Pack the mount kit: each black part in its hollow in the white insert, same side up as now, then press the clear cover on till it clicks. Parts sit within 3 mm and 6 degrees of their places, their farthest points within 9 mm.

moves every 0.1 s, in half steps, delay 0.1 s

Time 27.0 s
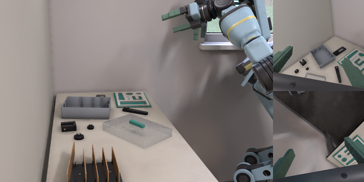C516 R584544648501600500453501412110e636524691 L535520563412534534546543577110e609547489

hold
B500501501
B502503503
B503507507
B505511510
B507514513
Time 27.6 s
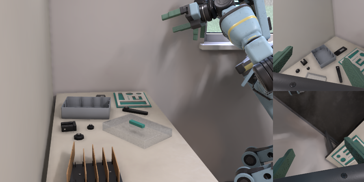C516 R581544645500600500454500411110e632524689 L534520560412534532545543578110e609547485

B508517516
B509520519
B510523522
B511525525
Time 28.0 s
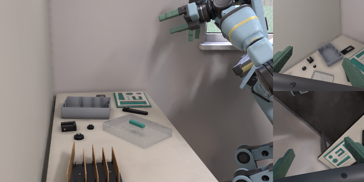C516 R572544634500600500459500409110e620524679 L529520546410534528541543580110e608547475

B513528527
B514530529
B514532531
B515534533
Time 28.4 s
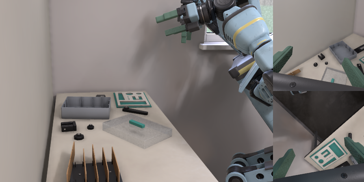C516 R559544615501600500467501406110e602524663 L524520523408534520534543584110e609547459

B516536534
B516537536
B517538537
B517539537
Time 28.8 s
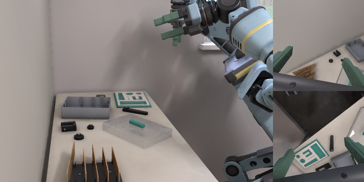C516 R545544589501600500478501403110e582524641 L520520494407534510525543587110e612547439

B517539537
B517539537
B517538537
B516537536
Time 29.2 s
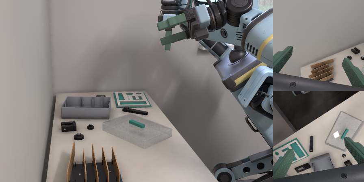C516 R533544560500600501489501401110e564524616 L520520463406534499515543589110e617547419

B516537535
B516536534
B515534533
B514532531
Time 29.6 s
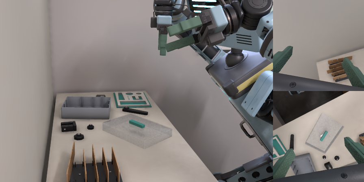C516 R526544531500600501500501400110e550524591 L522520433407534489505543590110e624547400

B514530529
B513528527
B511525524
B510523522
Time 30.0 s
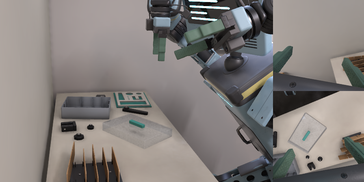C516 R521544508500600501509501400110e541524571 L527520410408534480497543590110e631547387

B509520519
B508516516
B506513513
B505510510
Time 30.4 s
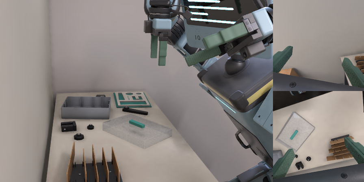C516 R520544493500600501514501401110e537524558 L531520395409534475492543590110e635547379

B503507506
B502503503
hold
hold
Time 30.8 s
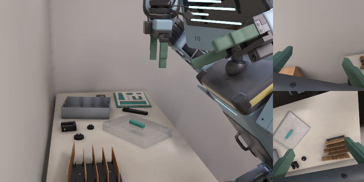C516 R520544488500600501516501401110e535524555 L532520391410534474490543590110e636547377

hold
hold
hold
hold
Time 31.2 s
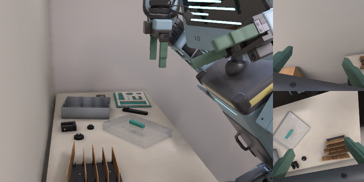C516 R520544489500600501516501401110e535524555 L532520391410534474490543590110e636547377

R491510520500504500465
R480520544501508498500
R471530566500516496500
R466538579501526494500
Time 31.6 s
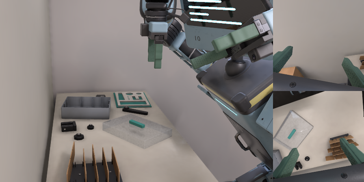C516 R516548497502600501509501400077e531526564 L532520391410534474490543590110e636547377

R463542584499530493500
R463540584499530493500e480524590
R464540585499530493500
R464540585499532493500
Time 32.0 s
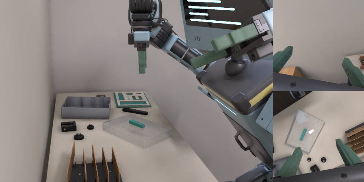C516 R508557516507600499486500401075e526532584 L532520391410534474490543590110e636547377

R463542584499532493500
R463540584499532493500
R463540584499532493500e506530576
R463540584498530495500e511528572
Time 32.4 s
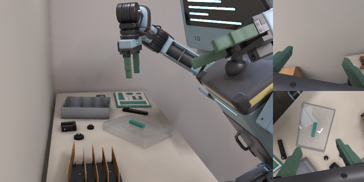C516 R500566535512599496462501408075e526540602 L532520391410534474490543590110e636547377

R463540584498530495500e512532569
R461542583497532494500e514534565
R462540582497532494500e517530560
R464540583496532495500
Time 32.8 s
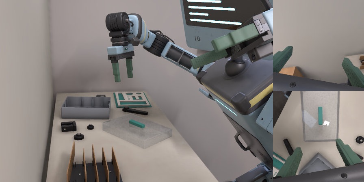C516 R492576554515598490441501420075e529547616 L532520391410534474490543590110e636547377

R463540584496530495500
R461542583496530495500
R461542583496532495500
R461542583496532495500
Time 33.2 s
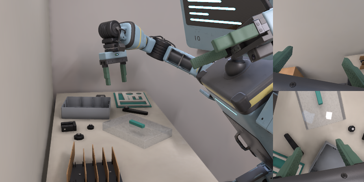C516 R484585573515597483423501436075e533555627 L532520391410534474490543590110e636547377

R461540583495532497500
R462540582495532497500e519520528
R461540583495530497500e517514523
R459538583495530497500
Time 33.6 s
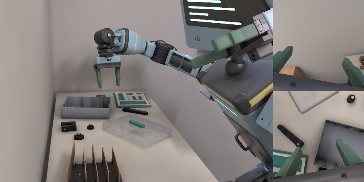C516 R475594591513596475410501456075e537560633 L532520391410534474490543590110e636547377

R459540583495532497500
R459542583494532499500
R460542581496530500500
R461540579496526500500
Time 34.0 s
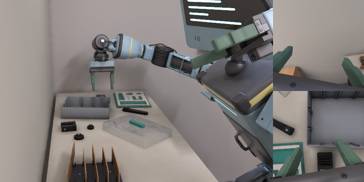C516 R467603610508595469402502479075e538565635 L532520391410534474490543590110e636547377

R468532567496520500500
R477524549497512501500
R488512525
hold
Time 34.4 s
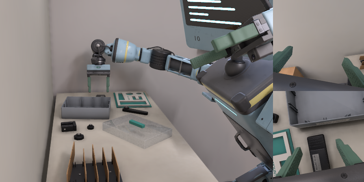C516 R462608621505594466401501489075e535567633 L532520391410534474490543590110e636547377

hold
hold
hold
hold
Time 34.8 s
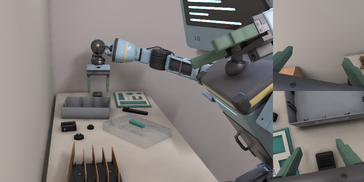C516 R462608621505594466401501489075e535567633 L532520391410534474490543590110e636547377

R498506524500502500500
R496516548
R495536550
R497552539503502499500
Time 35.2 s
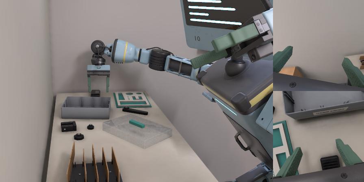C516 R461612629504594466401501490075e534568631 L532520391410534474490543590110e636547377

R499548522
R501534507
R500516500
hold
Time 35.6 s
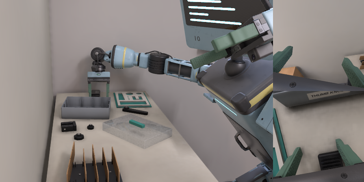C516 R461620632504594467400501491075e533572632 L532520391410534474490543590110e636547377

hold
R500500500
R497500501
R488500500
R482500499
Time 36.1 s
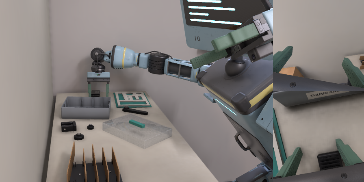C516 R460620632504594467400501491075e532572630 L532520391410534474490543590110e636547377

R479502505504500500500
R483502514511500501500
R487502523517500502500
R493502530520500502500
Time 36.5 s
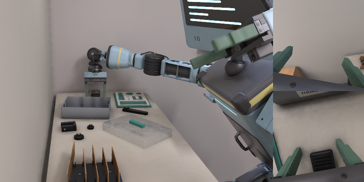C516 R456620635503596474400501491075e527571623 L532520391410534474490543590110e636547377

R496502528517500502500
R496500520512500502500
R498500512
R498500504503500499500
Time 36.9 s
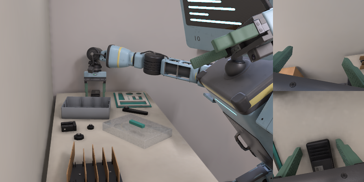C516 R456620639502598483400501491075e526570622 L532520391410534474490543590110e636547377

hold
hold
R500500500500500500460
R501500498500500500460
R501500498500500500460
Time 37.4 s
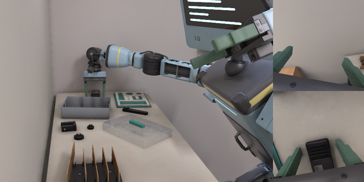C516 R455620639503599483400501491075e526570622 L532520391410534474490543590110e636547377

hold
hold
hold
R500500500500500500460
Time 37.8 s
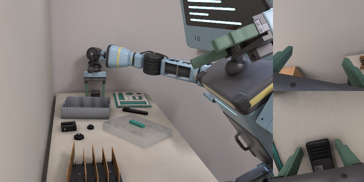C516 R456620639503599483400501491056e526570622 L532520391410534474490543590110e636547377

R500500500500500500460
R500498500500502500490
R504484497500506500490
R510470494500514500490
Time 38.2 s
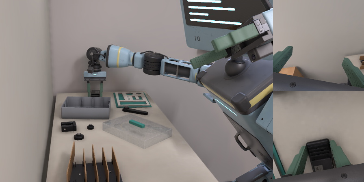C516 R456620639503599483400501492050e527569623 L532520391410534474490543590110e636547377

R518468492500524500500
R526474487500532500500e551482560
R530480482500536500500
R533482482498536499500
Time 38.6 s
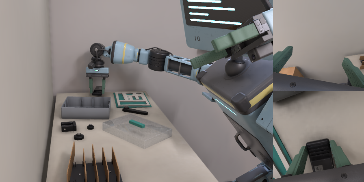C516 R460614637499599484401501512050e538566636 L532520391410534474490543590110e636547377

R531484481497536501500
R531488481500536500500
R533488482500536500500
R533488482500538500500
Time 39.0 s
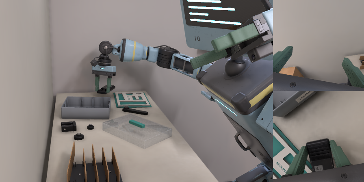C516 R467611632494599485408501539050e548566644 L532520391410534474490543590110e636547377

R533490482498538499500
R533490482498536499500
R533490482500536500500
R534492480500536500500
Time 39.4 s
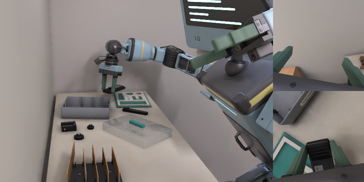C516 R475608628490599487423501563050e556568649 L532520391410534474490543590110e636547377

R534494480498536499500
R533496482499538497500
R533498482501538498500
R534498480500536500500
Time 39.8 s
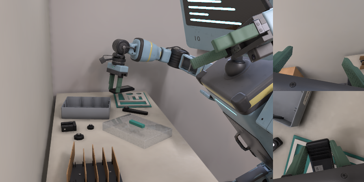C516 R482607624487599490444501583050e562569652 L532520391410534474490543590110e636547377

R535504483500536500500
R534510484500536500500
R529520484500536500500
R523526487498536499500
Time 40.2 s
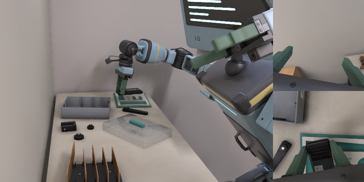C516 R489609620484599495469500595050e567571655 L532520391410534474490543590110e636547377

R516534493499528497500
R509536496501518498500
R504524497500510500500
hold
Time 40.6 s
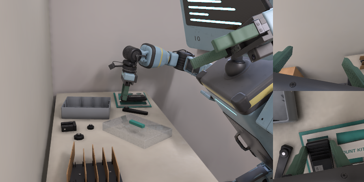C516 R493616618484599498487500599050e568573655 L532520391410534474490543590110e636547377

hold
hold
R497506501
R497512501500498500500
R497516501
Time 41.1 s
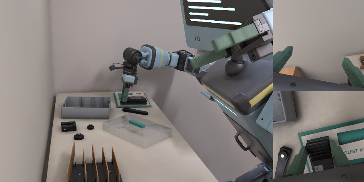C516 R492617618484599498488500599050e568573655 L532520391410534474490543590110e636547377

R498514499
R500508500
hold
hold
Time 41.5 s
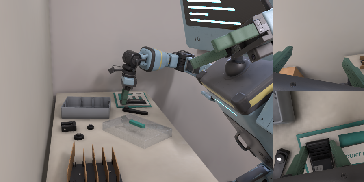C516 R492620618484599498487500599050e568574656 L532520391410534474490543590110e636547377

R500500500500500500521
hold
hold
hold
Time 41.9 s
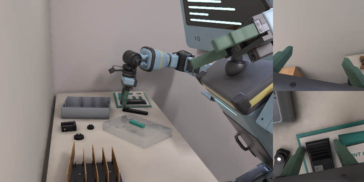C516 R492620618484599498487500599071e569574656 L532520391410534474490543590110e636547377

R500496500
R499478497
R495456493
R483438472499498502500
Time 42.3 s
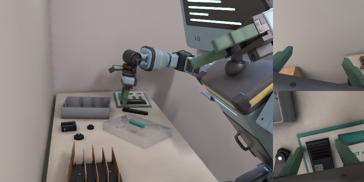C516 R492616618484599498487500599071e567573655 L532520391410534474490543590110e636547377

R468434450500496504500
R457446433500496504500e442466468
R449462422499496506500e438466464
R445476417499496506500e435472457
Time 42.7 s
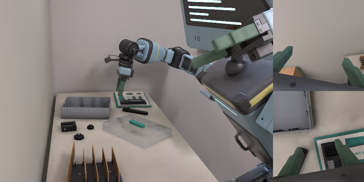C516 R484604606481598497485500599071e555566649 L532520391410534474490543590110e636547377

R443486414499494506500e432474449
R444492412
R445496413499496506500
R445500413499496506500
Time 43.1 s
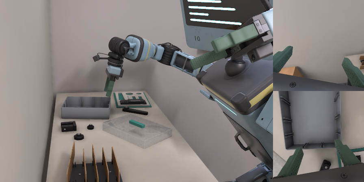C516 R471601587477597496481500598071e540561637 L532520391410534474490543590110e636547377

R444504415499496506500
R443506414499494506500
R444506412497494505500e453488428
R444506412496496507500e455492425
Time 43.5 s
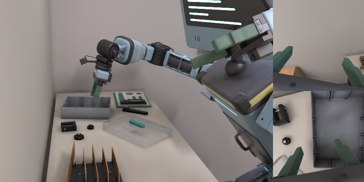C516 R459602568474596494477500597071e528559621 L532520391410534474490543590110e636547377

R445508413498496508500
R446514416499496506500
R446516420499496506500
R458524436
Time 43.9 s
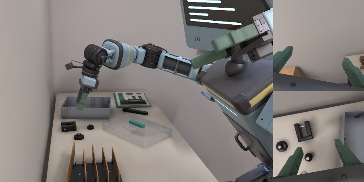C516 R446604549470595492474500597071e519560602 L532520391410534474490543590110e636547377

R472526455498498504500
R487516479
R496504495
hold
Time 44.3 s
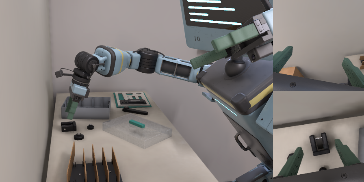C516 R441608540468594491473500596071e516562596 L532520391410534474490543590110e636547377

hold
R500516500
R502534501
R502542501
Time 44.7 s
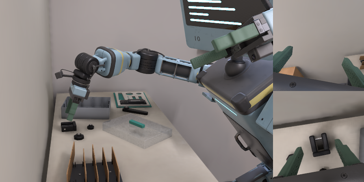C516 R441612540468594491473500596071e516564597 L532520391410534474490543590110e636547377

R499540502
R500532500
R500522500
R500510500
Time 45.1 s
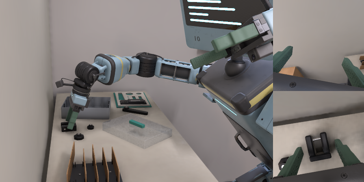C516 R441619541468594491473500596071e516567597 L532520391410534474490543590110e636547377

hold
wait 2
R500500500500500500460
R500500500500500500460
R500500500500500500460
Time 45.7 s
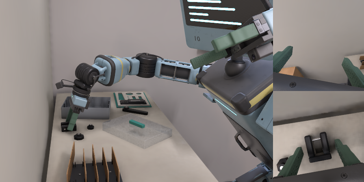C516 R441619541468594491473500596063e516567598 L532520391410534474490543590110e636547377

R500500500500500500460
R500500500500500500490
R500500500500500500490
R500488500500502500490
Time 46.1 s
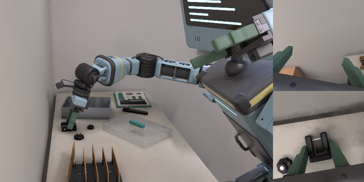C516 R441619541468594491473500596045e516567598 L532520391410534474490543590110e636547377

R502464501500504500500
R508440511500512500500
R515424527500524500500e509454512
R526426544501532498500
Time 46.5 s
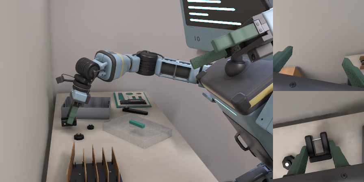C516 R442610542467594493480500598045e517561599 L532520391410534474490543590110e636547377

R537438557501536498500
R544454565500536500500
R546466573500536500500
R549478577501536498500
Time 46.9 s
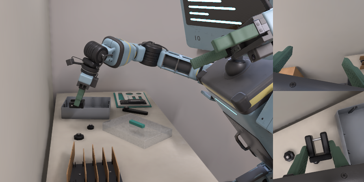C516 R451597555466594502507500600045e523555611 L532520391410534474490543590110e636547377

R551486578501536498500
R551492578501536498500
R552498579501536498500e541496559
R552502579500536500500
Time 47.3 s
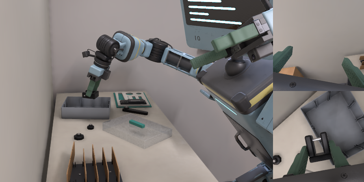C516 R462594573469594512535500594045e532554624 L532520391410534474490543590110e636547377

R553504577500536500500
R553506577501536498500
R552510579501536498500
R551512578501536498500
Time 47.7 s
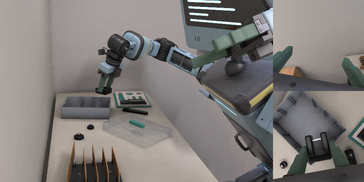C516 R474595590473594520559500581045e541557636 L532520391410534474490543590110e636547377

R552512576500536500500
R554512576500536500500
R553514577501536498500
R552514576501536498500
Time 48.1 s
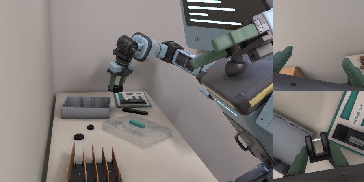C516 R486598607480594527579500561045e552562646 L532520391410534474490543590110e636547377

R553516575500536500500
R553520575500534500500
R553524575501536498500
R551528574501536498500
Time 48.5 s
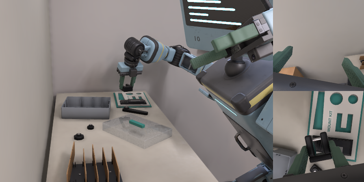C516 R498602624488594532593499538045e565569654 L532520391410534474490543590110e636547377

R552536572501534498500
R542544560500528500500
R527548538500518500500
R513538518502510501500
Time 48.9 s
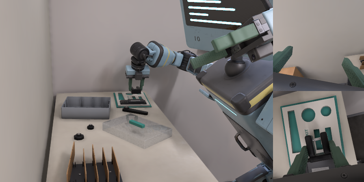C516 R508611638496594534599499515045e576575658 L532520391410534474490543590110e636547377

R504518505
hold
hold
hold
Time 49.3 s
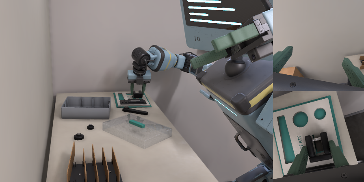C516 R509614639497594534599499512045e577576658 L532520391410534474490543590110e636547377

R500506500
R500514500
R500516500
R500514500
R500508500
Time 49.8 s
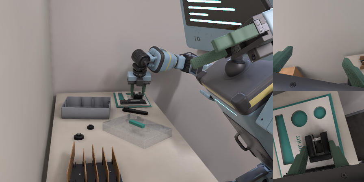C516 R509617639497594534599499512045e577576658 L532520391410534474490543590110e636547377

hold
hold
R500500500500498500510
R500500500500498500509
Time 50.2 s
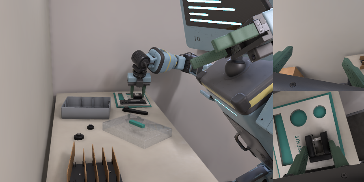C516 R509618639496594534599499513047e578576658 L532520391410534474490543590110e636547377

hold
hold
R499488497
R497468494500498500500
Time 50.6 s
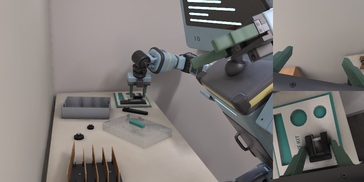C516 R509617639496594534599499513054e577576658 L532520391410534474490543590110e636547377

R487454474500490500500
R473450446500478500500
R461458426501470498500
R455468416501468498500
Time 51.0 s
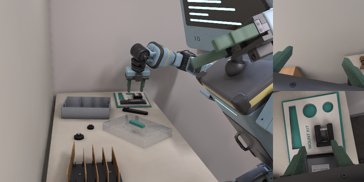C516 R504607628491594534596499528054e568572655 L532520391410534474490543590110e636547377

R453476410500466500500
R453482408499466502500
R453486408498466499500
R453488408498466499500
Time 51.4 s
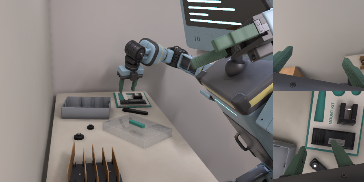C516 R493602608484594530586499551054e553566647 L532520391410534474490543590110e636547377

R453492408500466500500e441474454
R454494406499464502500e445474451
R454492406499464502500
R453494408500466500500
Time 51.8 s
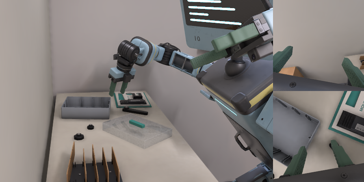C516 R482601588476594524569499573054e540561636 L532520391410534474490543590110e636547377

R453498408500466500500
R454500406499466502500
R454502406499466502500e457490437
R454504406500464500500e461490435
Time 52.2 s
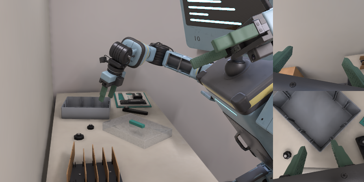C516 R472601567471594517548499588054e528559622 L532520391410534474490543590110e636547377

R454510409498466499500
R456520410497466501500
R462528424499472502500
R475538450499482502500
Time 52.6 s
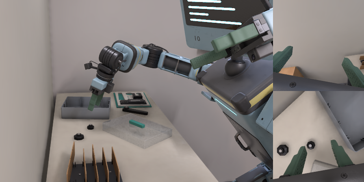C516 R462605548468594509524499597054e521560608 L532520391410534474490543590110e636547377

R487532474499490502500
R495516493
hold
R502500501500500500500
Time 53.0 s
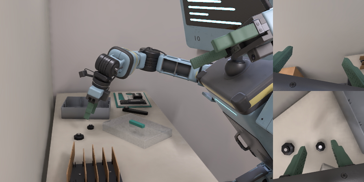C516 R460609544467594507520499598054e519562606 L532520391410534474490543590110e636547377

hold
hold
R500516500500498500495
R500534500500496500500
R499542502500494500500
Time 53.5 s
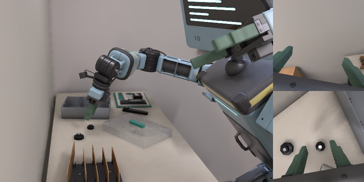C516 R460613544467594507518499598049e519564606 L532520391410534474490543590110e636547377

R500540500
R500534500500498500500
R500524500
hold
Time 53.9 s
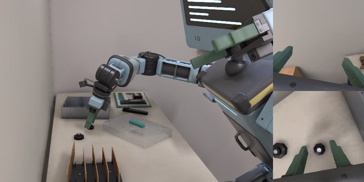C516 R460620544467594506516499599049e519568607 L532520391410534474490543590110e636547377

R500502500
R500500500
hold
R500500500500500500460
R500500500500500500460
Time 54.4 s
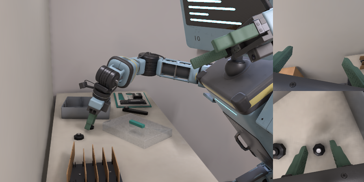C516 R460621544467594506516500599041e519568607 L532520391410534474490543590110e636547377

R500500500500500500460
hold
R500496500
R502476501e501484498
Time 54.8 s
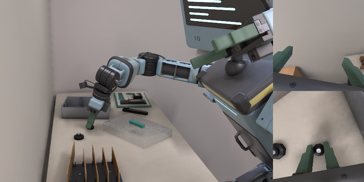C516 R460620545467594506516499599023e519568607 L532520391410534474490543590110e636547377

R503452506e505468503
R510430524500502500500e513466518
R517418544e520466534
R526426565500502500500
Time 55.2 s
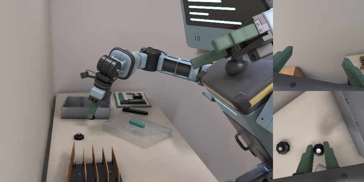C516 R462606550467594506517500599023e522561611 L532520391410534474490543590110e636547377

R535446581501502498500
R538462592501502498500
R539474595500504500500
R540486597
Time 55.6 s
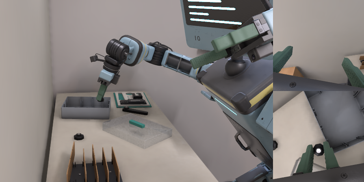C516 R471597569467594507519500598023e532559627 L532520391410534474490543590110e636547377

R542492598501502498500
R542498598501502498500e567514569
R542502598e573514566
R542506598500504500500
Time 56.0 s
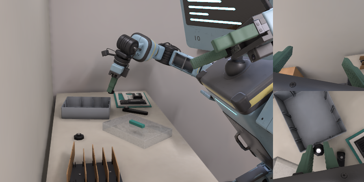C516 R480596591467594507520500598023e547563643 L532520391410534474490543590110e636547377

R542508598
R541510600
R541512600501502498500
R542514598501504498500
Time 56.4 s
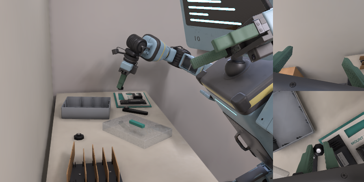C516 R490598613468594507522500598023e565570654 L532520391410534474490543590110e636547377

R540516597
R540518597500502500500
R540518597500504500500
R540520597
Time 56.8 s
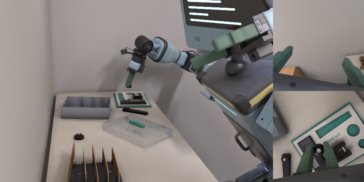C516 R499602634468594508524500597023e583576659 L532520391410534474490543590110e636547377

R541526596
R540534593502502501500
R535540586502504501500
R525548559
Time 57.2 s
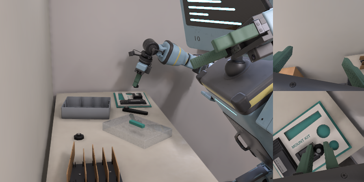C516 R508609654468594509526500597023e598580660 L532520391410534474490543590110e636547377

R514548533e528510499
R506528515e513508501
R501508503e504504500
Re502500501
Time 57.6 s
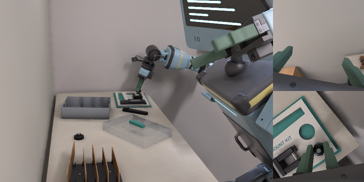C516 R510615659468594509526500597023e602582660 L532520391410534474490543590110e636547377

hold
R500502500
R500508500
R502512501
R500514500
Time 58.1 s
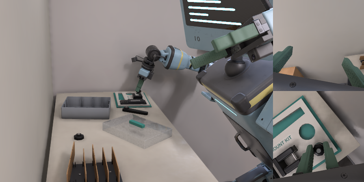C516 R510617659468594509526499596023e603582660 L532520391410534474490543590110e636547377

R500514500
R500508500
hold
hold
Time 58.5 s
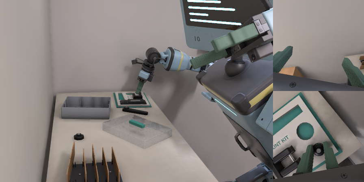C516 R510619659468594509526500596023e603582660 L532520391410534474490543590110e636547377

R500500500500500500537
hold
hold
hold
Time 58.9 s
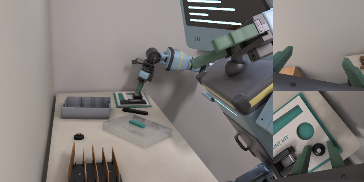C516 R510619659468594509526499596051e603582660 L532520391410534474490543590110e636547377

hold
hold
R497488496
R496464491
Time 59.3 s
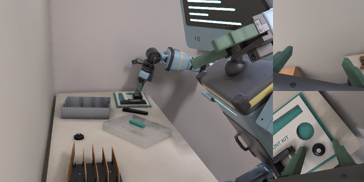C516 R510618659468594509526500596060e603582660 L532520391410534474490543590110e636547377

R489448474500502500500
R478442445500504500500
R468448421500504500500
R462462408500504500500
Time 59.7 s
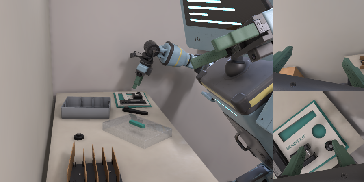C516 R505606648468594510528499596060e594579660 L532520391410534474490543590110e636547377

R460474403498506499500
R461484401
R459488400500504500500
R459492400500506500500
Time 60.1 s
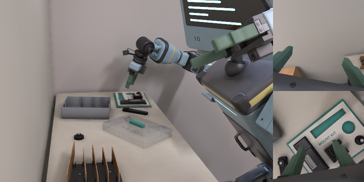C516 R496602626469594511532499595060e576574658 L532520391410534474490543590110e636547377

R459494400500506500500e414472469 Le498500499
R458498402500504500500
R458498402500504500500
R459502400500504500500
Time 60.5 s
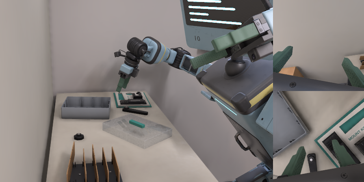C516 R487601604470594513536499593060e556569650 L532520391410534474490543590110e636547377

R459500400500504500500
R459502400500506500500e420480438
R459504400e426478432
R459504400499504502500e431482426
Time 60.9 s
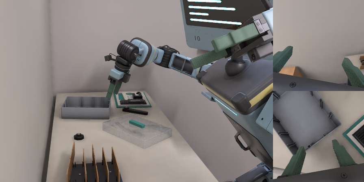C516 R478602582470594514539498592060e538564635 L532520391410534474490543590110e636547377

R459506400499506502500
R459506400
R459506400500504500500
R459506400500506500500
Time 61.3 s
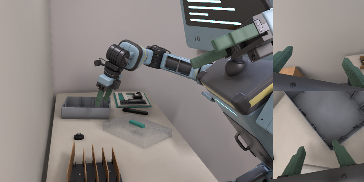C516 R468603560470594516543498590060e524562616 L532520391410534474490543590110e636547377

R459508400
R459508400499504502500e466496399
R459510400499504502500e474492394
R460512403500504500500e482498392
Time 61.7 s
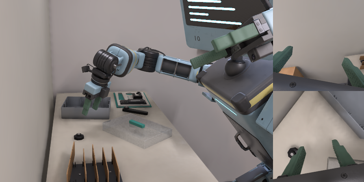C516 R459605537471594517546499589060e516561593 L532520391410534474490543590110e636547377

R465518414500504500500
R473524433
R482520458
R493508484499500502500
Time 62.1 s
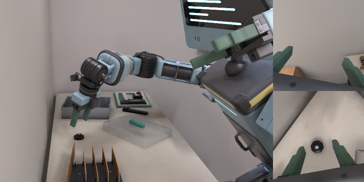C516 R453609522471594518548498588060e514563574 L532520391410534474490543590110e636547377

hold
hold
hold
R499516502
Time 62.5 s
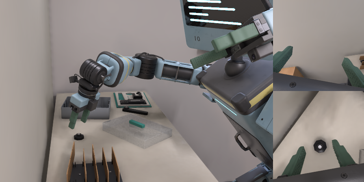C516 R453609522471594517548499588060e514563574 L532520391410534474490543590110e636547377

R499534502
R499542502
R500540500
R500532500
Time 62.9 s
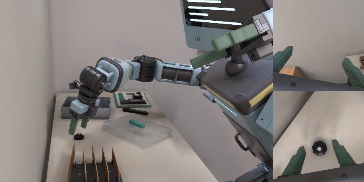C516 R453618522471594517548499588060e513567575 L532520391410534474490543590110e636547377

R500522500
R500510500
R500504500
hold
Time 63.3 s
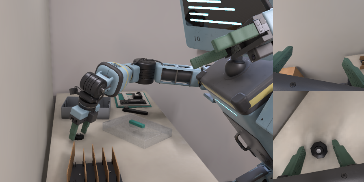C516 R453621522471594517548499588060e513569575 L532520391410534474490543590110e636547377

hold
R500500500500498500460
R500500500500498500460
R500500500500500500460
R500500500500500500461
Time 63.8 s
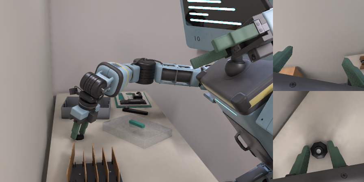C516 R452621522471594517548499588034e513569576 L532520391410534474490543590110e636547377

hold
hold
R500496500
R502476505500502500500
R506452515
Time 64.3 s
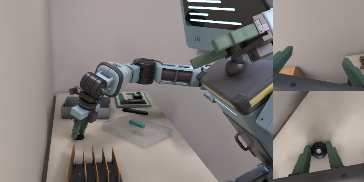C516 R453620522471594517548499588033e513568576 L532520391410534474490543590110e636547377

R514438542500506500500
R521438569500510500500
R527450588498512499500
R531462597501512498500
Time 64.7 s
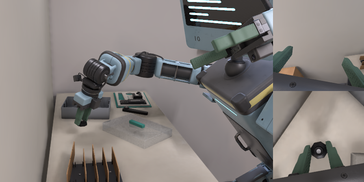C516 R456607533471594518552499585033e515562590 L532520391410534474490543590110e636547377

R533472602501512498500
R533478602501512498500
R533484602501512498500
R534486603500512500500e541496591
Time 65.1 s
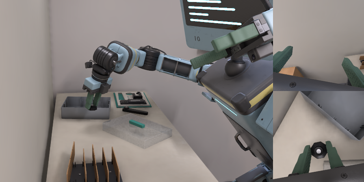C516 R463601556473594521560499580033e521561610 L532520391410534474490543590110e636547377

R533490605500512500500e546498587
R533492605501512498500e548504579
R534494603501512498500e552510576
R534494603500512500500e554510571
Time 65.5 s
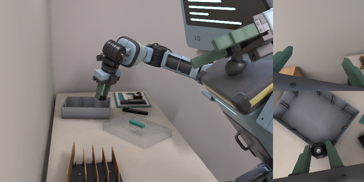C516 R471599579476594523567499574033e532561628 L532520391410534474490543590110e636547377

R532496604500512500500e559508567
R533498605501512498500
R533500605501512498500
R533500605500512500500
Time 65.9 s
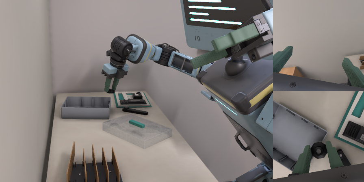C516 R479598602478594525573499568033e546564642 L532520391410534474490543590110e636547377

R534502603500512500500
R534504603502512501500
R533508602502512501500
R533514602501512498500
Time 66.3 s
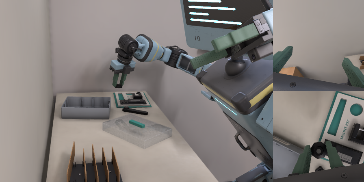C516 R487599625480594527579499561033e561569652 L532520391410534474490543590110e636547377

R533520602501512498500
R532526600500512500500
R530538594500512500500
R527552583500510500500
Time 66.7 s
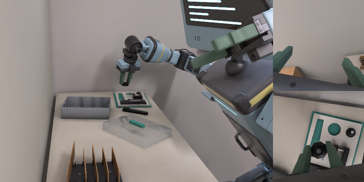C516 R494604647483594529584499553033e575574657 L532520391410534474490543590110e636547377

R517558555502506501500
R509554525502504501500
R504532509
hold
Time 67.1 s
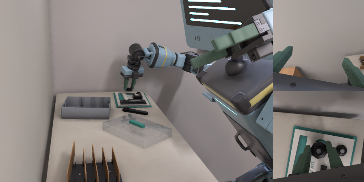C516 R498616658485594530587498549033e581576659 L532520391410534474490543590110e636547377

hold
hold
R498506499
R500512500
R502514501
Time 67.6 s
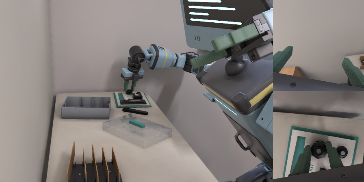C516 R498617658484594530587499549033e581576659 L532520391410534474490543590110e636547377

R500512500
R500508500
hold
hold
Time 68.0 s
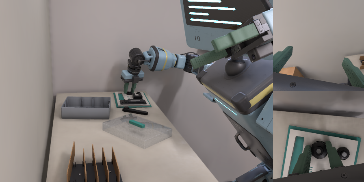C516 R498619658484594530587499549033e581576659 L532520391410534474490543590110e636547377

hold
R500500500500498500515
hold
hold
hold
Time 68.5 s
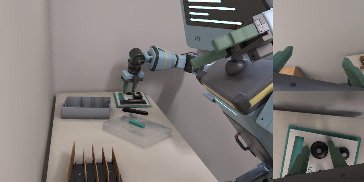C516 R498619658484594530586499550048e581576659 L532520391410534474490543590110e636547377

R501488498
R500468491500496500500
R501454469498488499500
R505454437498480499500
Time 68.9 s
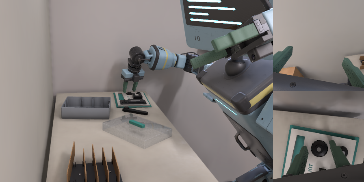C516 R498614656483594529585499552048e581576659 L532520391410534474490543590110e636547377

R505464412498474499500
R507480401498472499500
R507492396497472496500
R508498395497472496500
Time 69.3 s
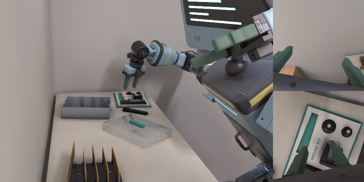C516 R499608637479595524573499568048e576574658 L532520391410534474490543590110e636547377

R508502395496472498500
R509504393496472498500e461486488 Le502500501
R508506395499472497500
R509504393499470497500
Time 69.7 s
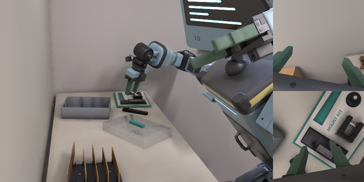C516 R501608614476595518557499582048e567572655 L532520391410534474490543590110e636547377

R509506405497474496500
R507504426496482498500
R504502452498490499500
R502500480
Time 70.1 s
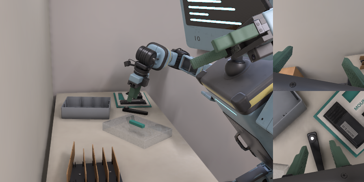C516 R503609595475596513542499591048e558569651 L532520391410534474490543590110e636547377

hold
hold
R500500500
R500502500
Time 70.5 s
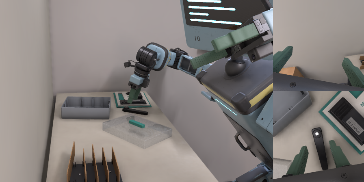C516 R503609593475596513542499591048e557569650 L532520391410534474490543590110e636547377

R500516500
R500532500
R500542500
R501540503
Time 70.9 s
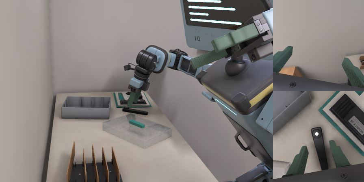C516 R503615593475596513542499591048e558571651 L532520391410534474490543590110e636547377

R502532501
R500522500
R498512499
R500504500
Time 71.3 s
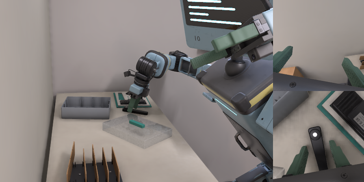C516 R503620594475596513542499591048e558573651 L532520391410534474490543590110e636547377

hold
hold
R500500500500500500460
R500500500500500500460
R500500500500500500460
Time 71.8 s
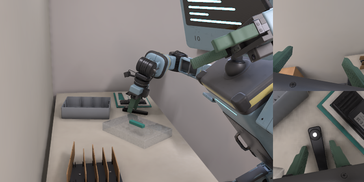C516 R503620594475596512542499591036e558573651 L532520391410534474490543590110e636547377

R500500500500500500471
hold
hold
R500490500500496500500
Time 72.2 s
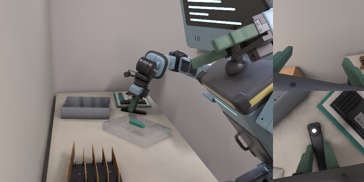C516 R503620594475596512542499591023e559573651 L532520391410534474490543590110e636547377

R499474502500490500500
R496464507500482500500
R495464513500472500500
R492470518500466500500
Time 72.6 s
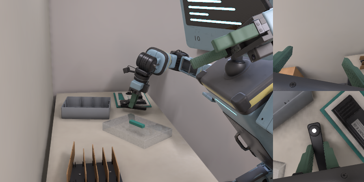C516 R502614595474596509529499596023e561572652 L532520391410534474490543590110e636547377

R490476522500464500500
R490480526500462500500
R489484528499462502500
R490486531499464502500
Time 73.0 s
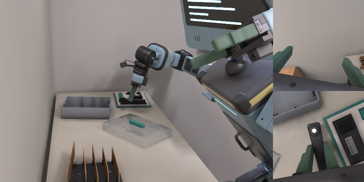C516 R500609600472596500500500600023e567573655 L532520391410534474490543590110e636547377

R490488531500464500500
R491490529500462500500
R490492531500462500500
R490494531500462500500
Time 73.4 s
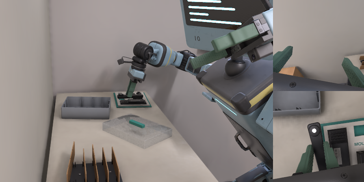C516 R498607607473596492472501596023e572574657 L532520391410534474490543590110e636547377

R490496531500464500500
R490496531502464501500
R489496533502462501500
R489496533500462500500
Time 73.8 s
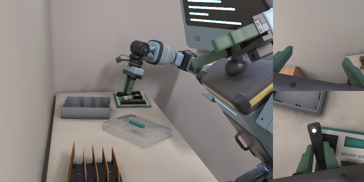C516 R496606614477596485446501584023e574574657 L532520391410534474490543590110e636547377

R492496532500464500500
R492498532500464500500
R491498534500462500500
R491500534500462500500
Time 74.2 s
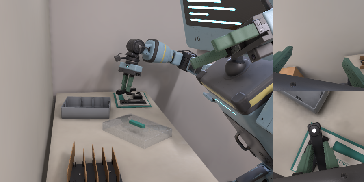C516 R493605622482596478425501566023e573574657 L532520391410534474490543590110e636547377

R492500532500464500500
R490502531502464501500
R491502534502462501500
R491504534500462500500e484492496
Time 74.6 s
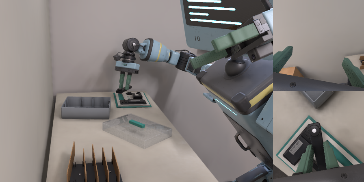C516 R491606629489596474409501542023e571574656 L532520391410534474490543590110e636547377

R492506532500464500500e483490493 Le500498500
R492510532500464500500
R492514532502462501500
R494518528502462501500
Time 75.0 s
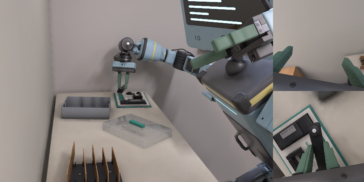C516 R490608636497596471401501514023e566572655 L532520391410534474490543590110e636547377

R494522527500464500500
R496530520500468500500
R498536512500476500500
R499530506500486500500
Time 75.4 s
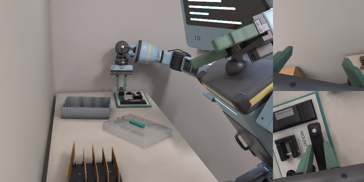C516 R489614641504596471400502490023e563573653 L532520391410534474490543590110e636547377

R499514502500494500500
hold
hold
R499502506500498500500
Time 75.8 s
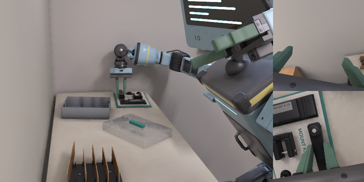C516 R489616641505596471401502488023e562573653 L532520391410534474490543590110e636547377

R498506512
R498510508
R499510502
R500510500
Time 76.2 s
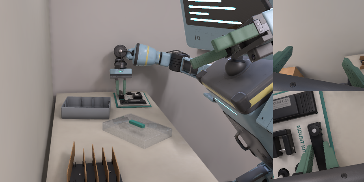C516 R488618643506596471401502487023e562574653 L532520391410534474490543590110e636547377

R500510500
R500506500
hold
hold
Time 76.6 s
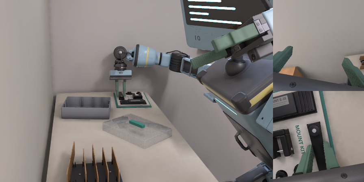C516 R488619643505596471401502487023e562574653 L532520391410534474490543590110e636547377

R500500500500500500517
hold
hold
hold
R502488496500498500500
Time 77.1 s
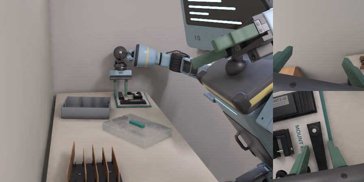C516 R488619643505596471401502487040e562574653 L532520391410534474490543590110e636547377

R503468490
R506456469500494500500
R511454438500488500500
R516460413500484500500e496486498 Le500502500
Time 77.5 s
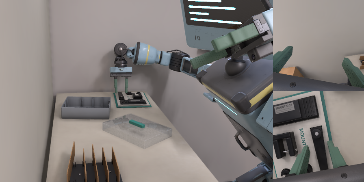C516 R489612638506596471401501483040e562573653 L532520391410534474490543590110e636547377

R519472403500482500500e493486496
R518480400500482500500
R519486399498482499500
R520488397498482499500
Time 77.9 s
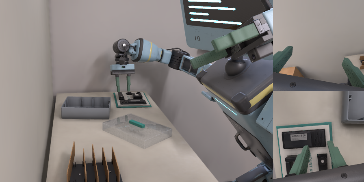C516 R493606616510596473405501470040e559570651 L532520391410534474490543590110e636547377

R519490399500482500500
R519494399500482500500e467488482
R520496397498482499500e462486477
R519494399498482499500e456486471
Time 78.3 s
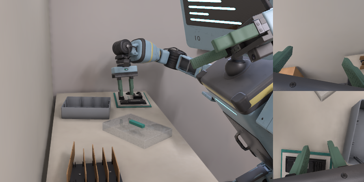C516 R497604593514596475410502457040e552568647 L532520391410534474490543590110e636547377

R519494399498480499500e455486466
R519496399499482502500e452486462
R520498397500482500500e448488453
R519496399498482499500e447484448
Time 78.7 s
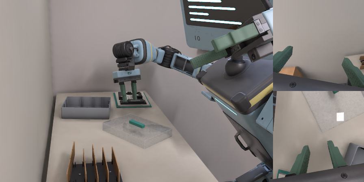C516 R502603571517596477417501445040e541565638 L532520391410534474490543590110e636547377

R519496399498482499500e449482444
R519496399499482502500
R519496399499482502500
R515496410500486500500
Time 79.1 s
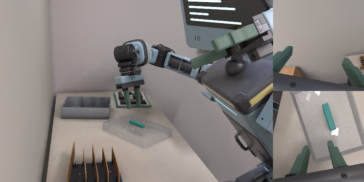C516 R506603548520596479426501433040e529562624 L532520391410534474490543590110e636547377

R512498429498490499500
R510498453e481488464
hold
R501498498500500500500
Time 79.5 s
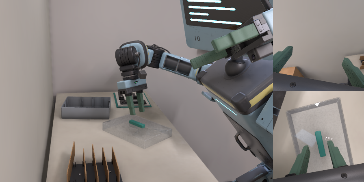C516 R508602534522596480430501429040e525560616 L532520391410534474490543590110e636547377

R499500502
hold
R500510500
R500526500
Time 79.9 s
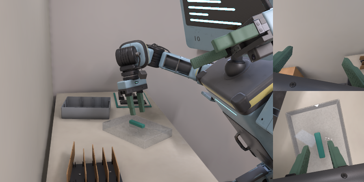C516 R508603534522595480430501429040e525560616 L532520391410534474490543590110e636547377

R499538502
R499540502
R502536501
R500528500
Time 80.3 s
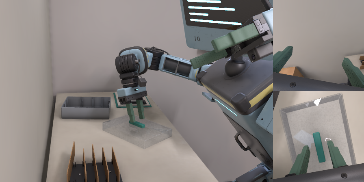C516 R508611535522595480430501429040e524564617 L532520391410534474490543590110e636547377

R500518500
hold
hold
hold
R500500500500500500460
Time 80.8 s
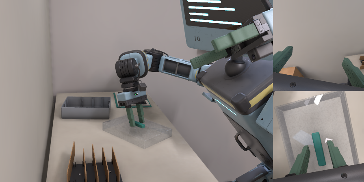C516 R508613535522595480430501429040e524566617 L532520391410534474490543590110e636547377

hold
hold
hold
hold
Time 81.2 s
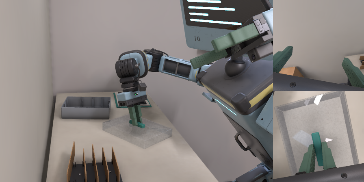C516 R508613535522595480430501429015e524566617 L532520391410534474490543590110e636547377

hold
R500486500
R499462502500502500500
R499436513500506500500
R498416533500512500500e521460523 Le498500499
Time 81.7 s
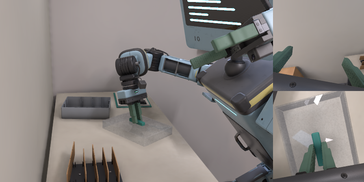C516 R508608535522595480429501429015e525563618 L532520391410534474490543590110e636547377

R494416556500516500500
R494430577500518500500
R495452593500518500500
R494468602500518500500
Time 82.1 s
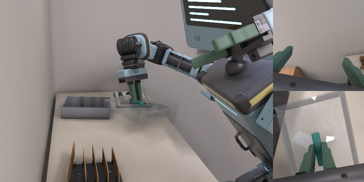C516 R507591549519595477421501439015e534558629 L532520391410534474490543590110e636547377

R494482606501518498500e558506564
R493490608503518499500
R493498608502518501500
R491504607500518500500
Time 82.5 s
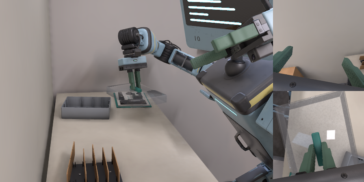C516 R506587572516596475413501451015e547561642 L532520391410534474490543590110e636547377

R490508609500518500500
R491510607500518500500
R493514608500518500500
R493516608501518498500
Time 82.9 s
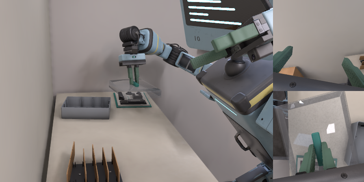C516 R504589597512595472407501463015e559567651 L532520391410534474490543590110e636547377

R492518605503518499500
R492522605502518501500
R493528604500518500500
R492536601500518500500
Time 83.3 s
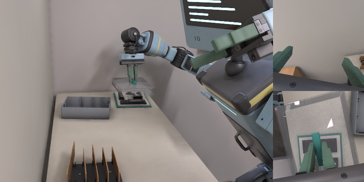C516 R503594620508595471403501477015e568571655 L532520391410534474490543590110e636547377

R493544583502516501500
R496548557502512501500
R497536530
R499516511
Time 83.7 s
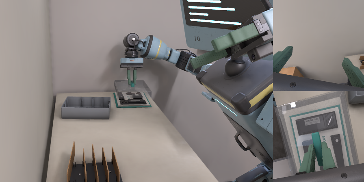C516 R502604636505595471401502487015e573574657 L532520391410534474490543590110e636547377

hold
hold
hold
R499516497
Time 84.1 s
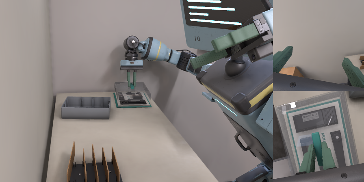C516 R502605637505596471401501487015e573574657 L532520391410534474490543590110e636547377

R499530497500502500500
R500528500
R500518500
R500514500
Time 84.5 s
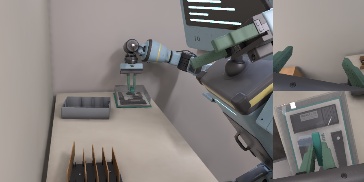C516 R502610637505596471401501488015e574575657 L532520391410534474490543590110e636547377

R502514501
hold
hold
hold
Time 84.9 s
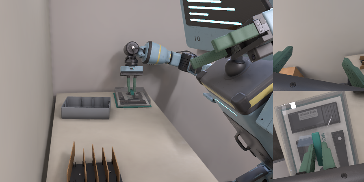C516 R502612637505596471401501488015e575575658 L532520391410534474490543590110e636547377

R500506500
R500512500
R500518500
R500526500
R500530500
R500536500
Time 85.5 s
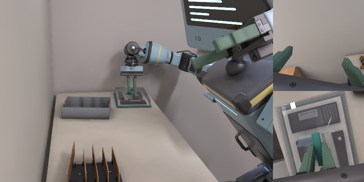C516 R502612637504596471401501488015e575575658 L533520391410534474490543590110e636547377

hold
hold
R500524500
R500514500
R500504500
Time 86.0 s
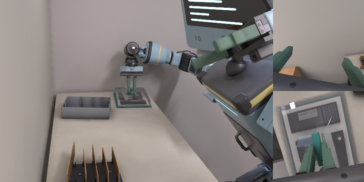C516 R502612637504596471401501488015e575575658 L532520391410534474490543590110e636547377

R500494500
R500492500
hold
hold
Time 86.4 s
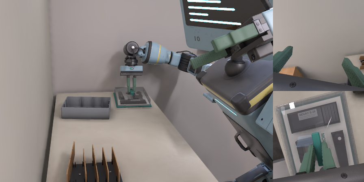C516 R502612637505596471401501488015e574575657 L532520391410534474490543590110e636547377

hold
R500502500
R500504500
hold
hold
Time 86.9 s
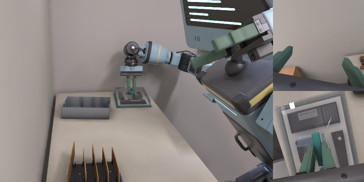C516 R502612637505596471401501488015e575575658 L532520391410534474490543590110e636547377

R501500498501500498540
hold
R500500500
R499500502500500500500
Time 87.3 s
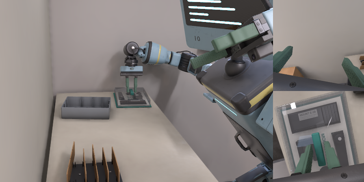C516 R502612637505596471401502488041e574575657 L532520391410534474490543590110e636547377

hold
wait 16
Re502502501
Re502502501
Re502500501
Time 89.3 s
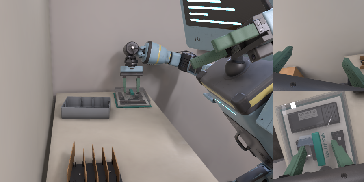C516 R502612637505596471401502488055e574575657 L532520391410534474490543590110e636547377

Re502500501
Re502500501
R500502500e502500501
Re502500501
Re502502501
Re502500501
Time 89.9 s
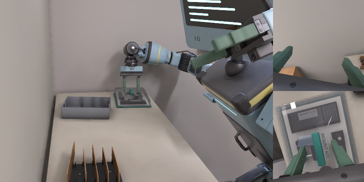C516 R502612637505596471401502488055e575575657 L532520391410534474490543590110e636547377

R503488499e503498499
R506466497e500496500
R516444491e500496500
R528426481e506494501
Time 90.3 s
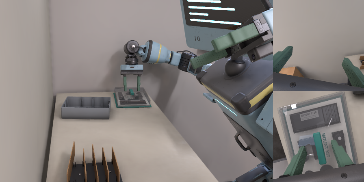C516 R503607636505596471401502488055e575574658 L532520391410534474490543590110e636547377

R541420475e510494503
R549422470e512494502
R546430470e508494502
R537444475e558388498 Le500500500
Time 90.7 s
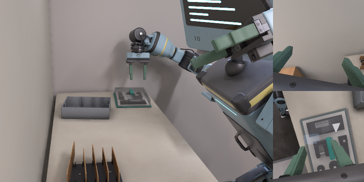C516 R512590630505596471401501488055e577573658 L532520391410534474490543590110e636547377

R526462482e567368494
hold
R509452475
hold
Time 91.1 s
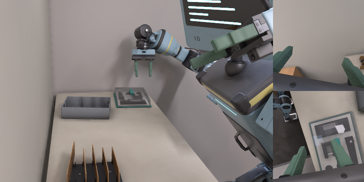C516 R517589632504594466400502492055e584571659 L532520391410534474490543590110e636547377

hold
hold
hold
hold
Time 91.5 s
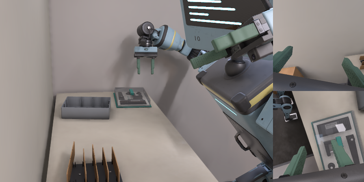C516 R518585630504595469400501491055e586559658 L532520391410534474490543590110e636547377

hold
hold
hold
hold
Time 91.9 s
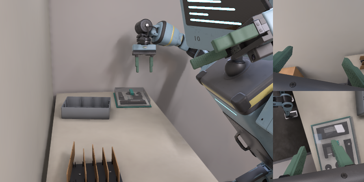C516 R517583627505596471401502488055e585556657 L532520391410534474490543590110e636547377

hold
hold
hold
hold
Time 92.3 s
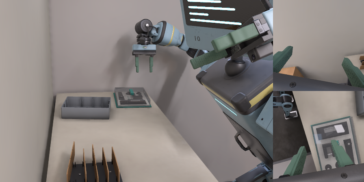C516 R516583627505596471401502488055e585556657 L532520391410534474490543590110e636547377

hold
hold
hold
hold
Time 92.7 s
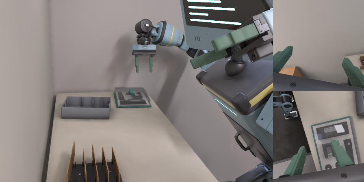C516 R516583627505596471401502488055e585556657 L532520391410534474490543590110e636547377

done
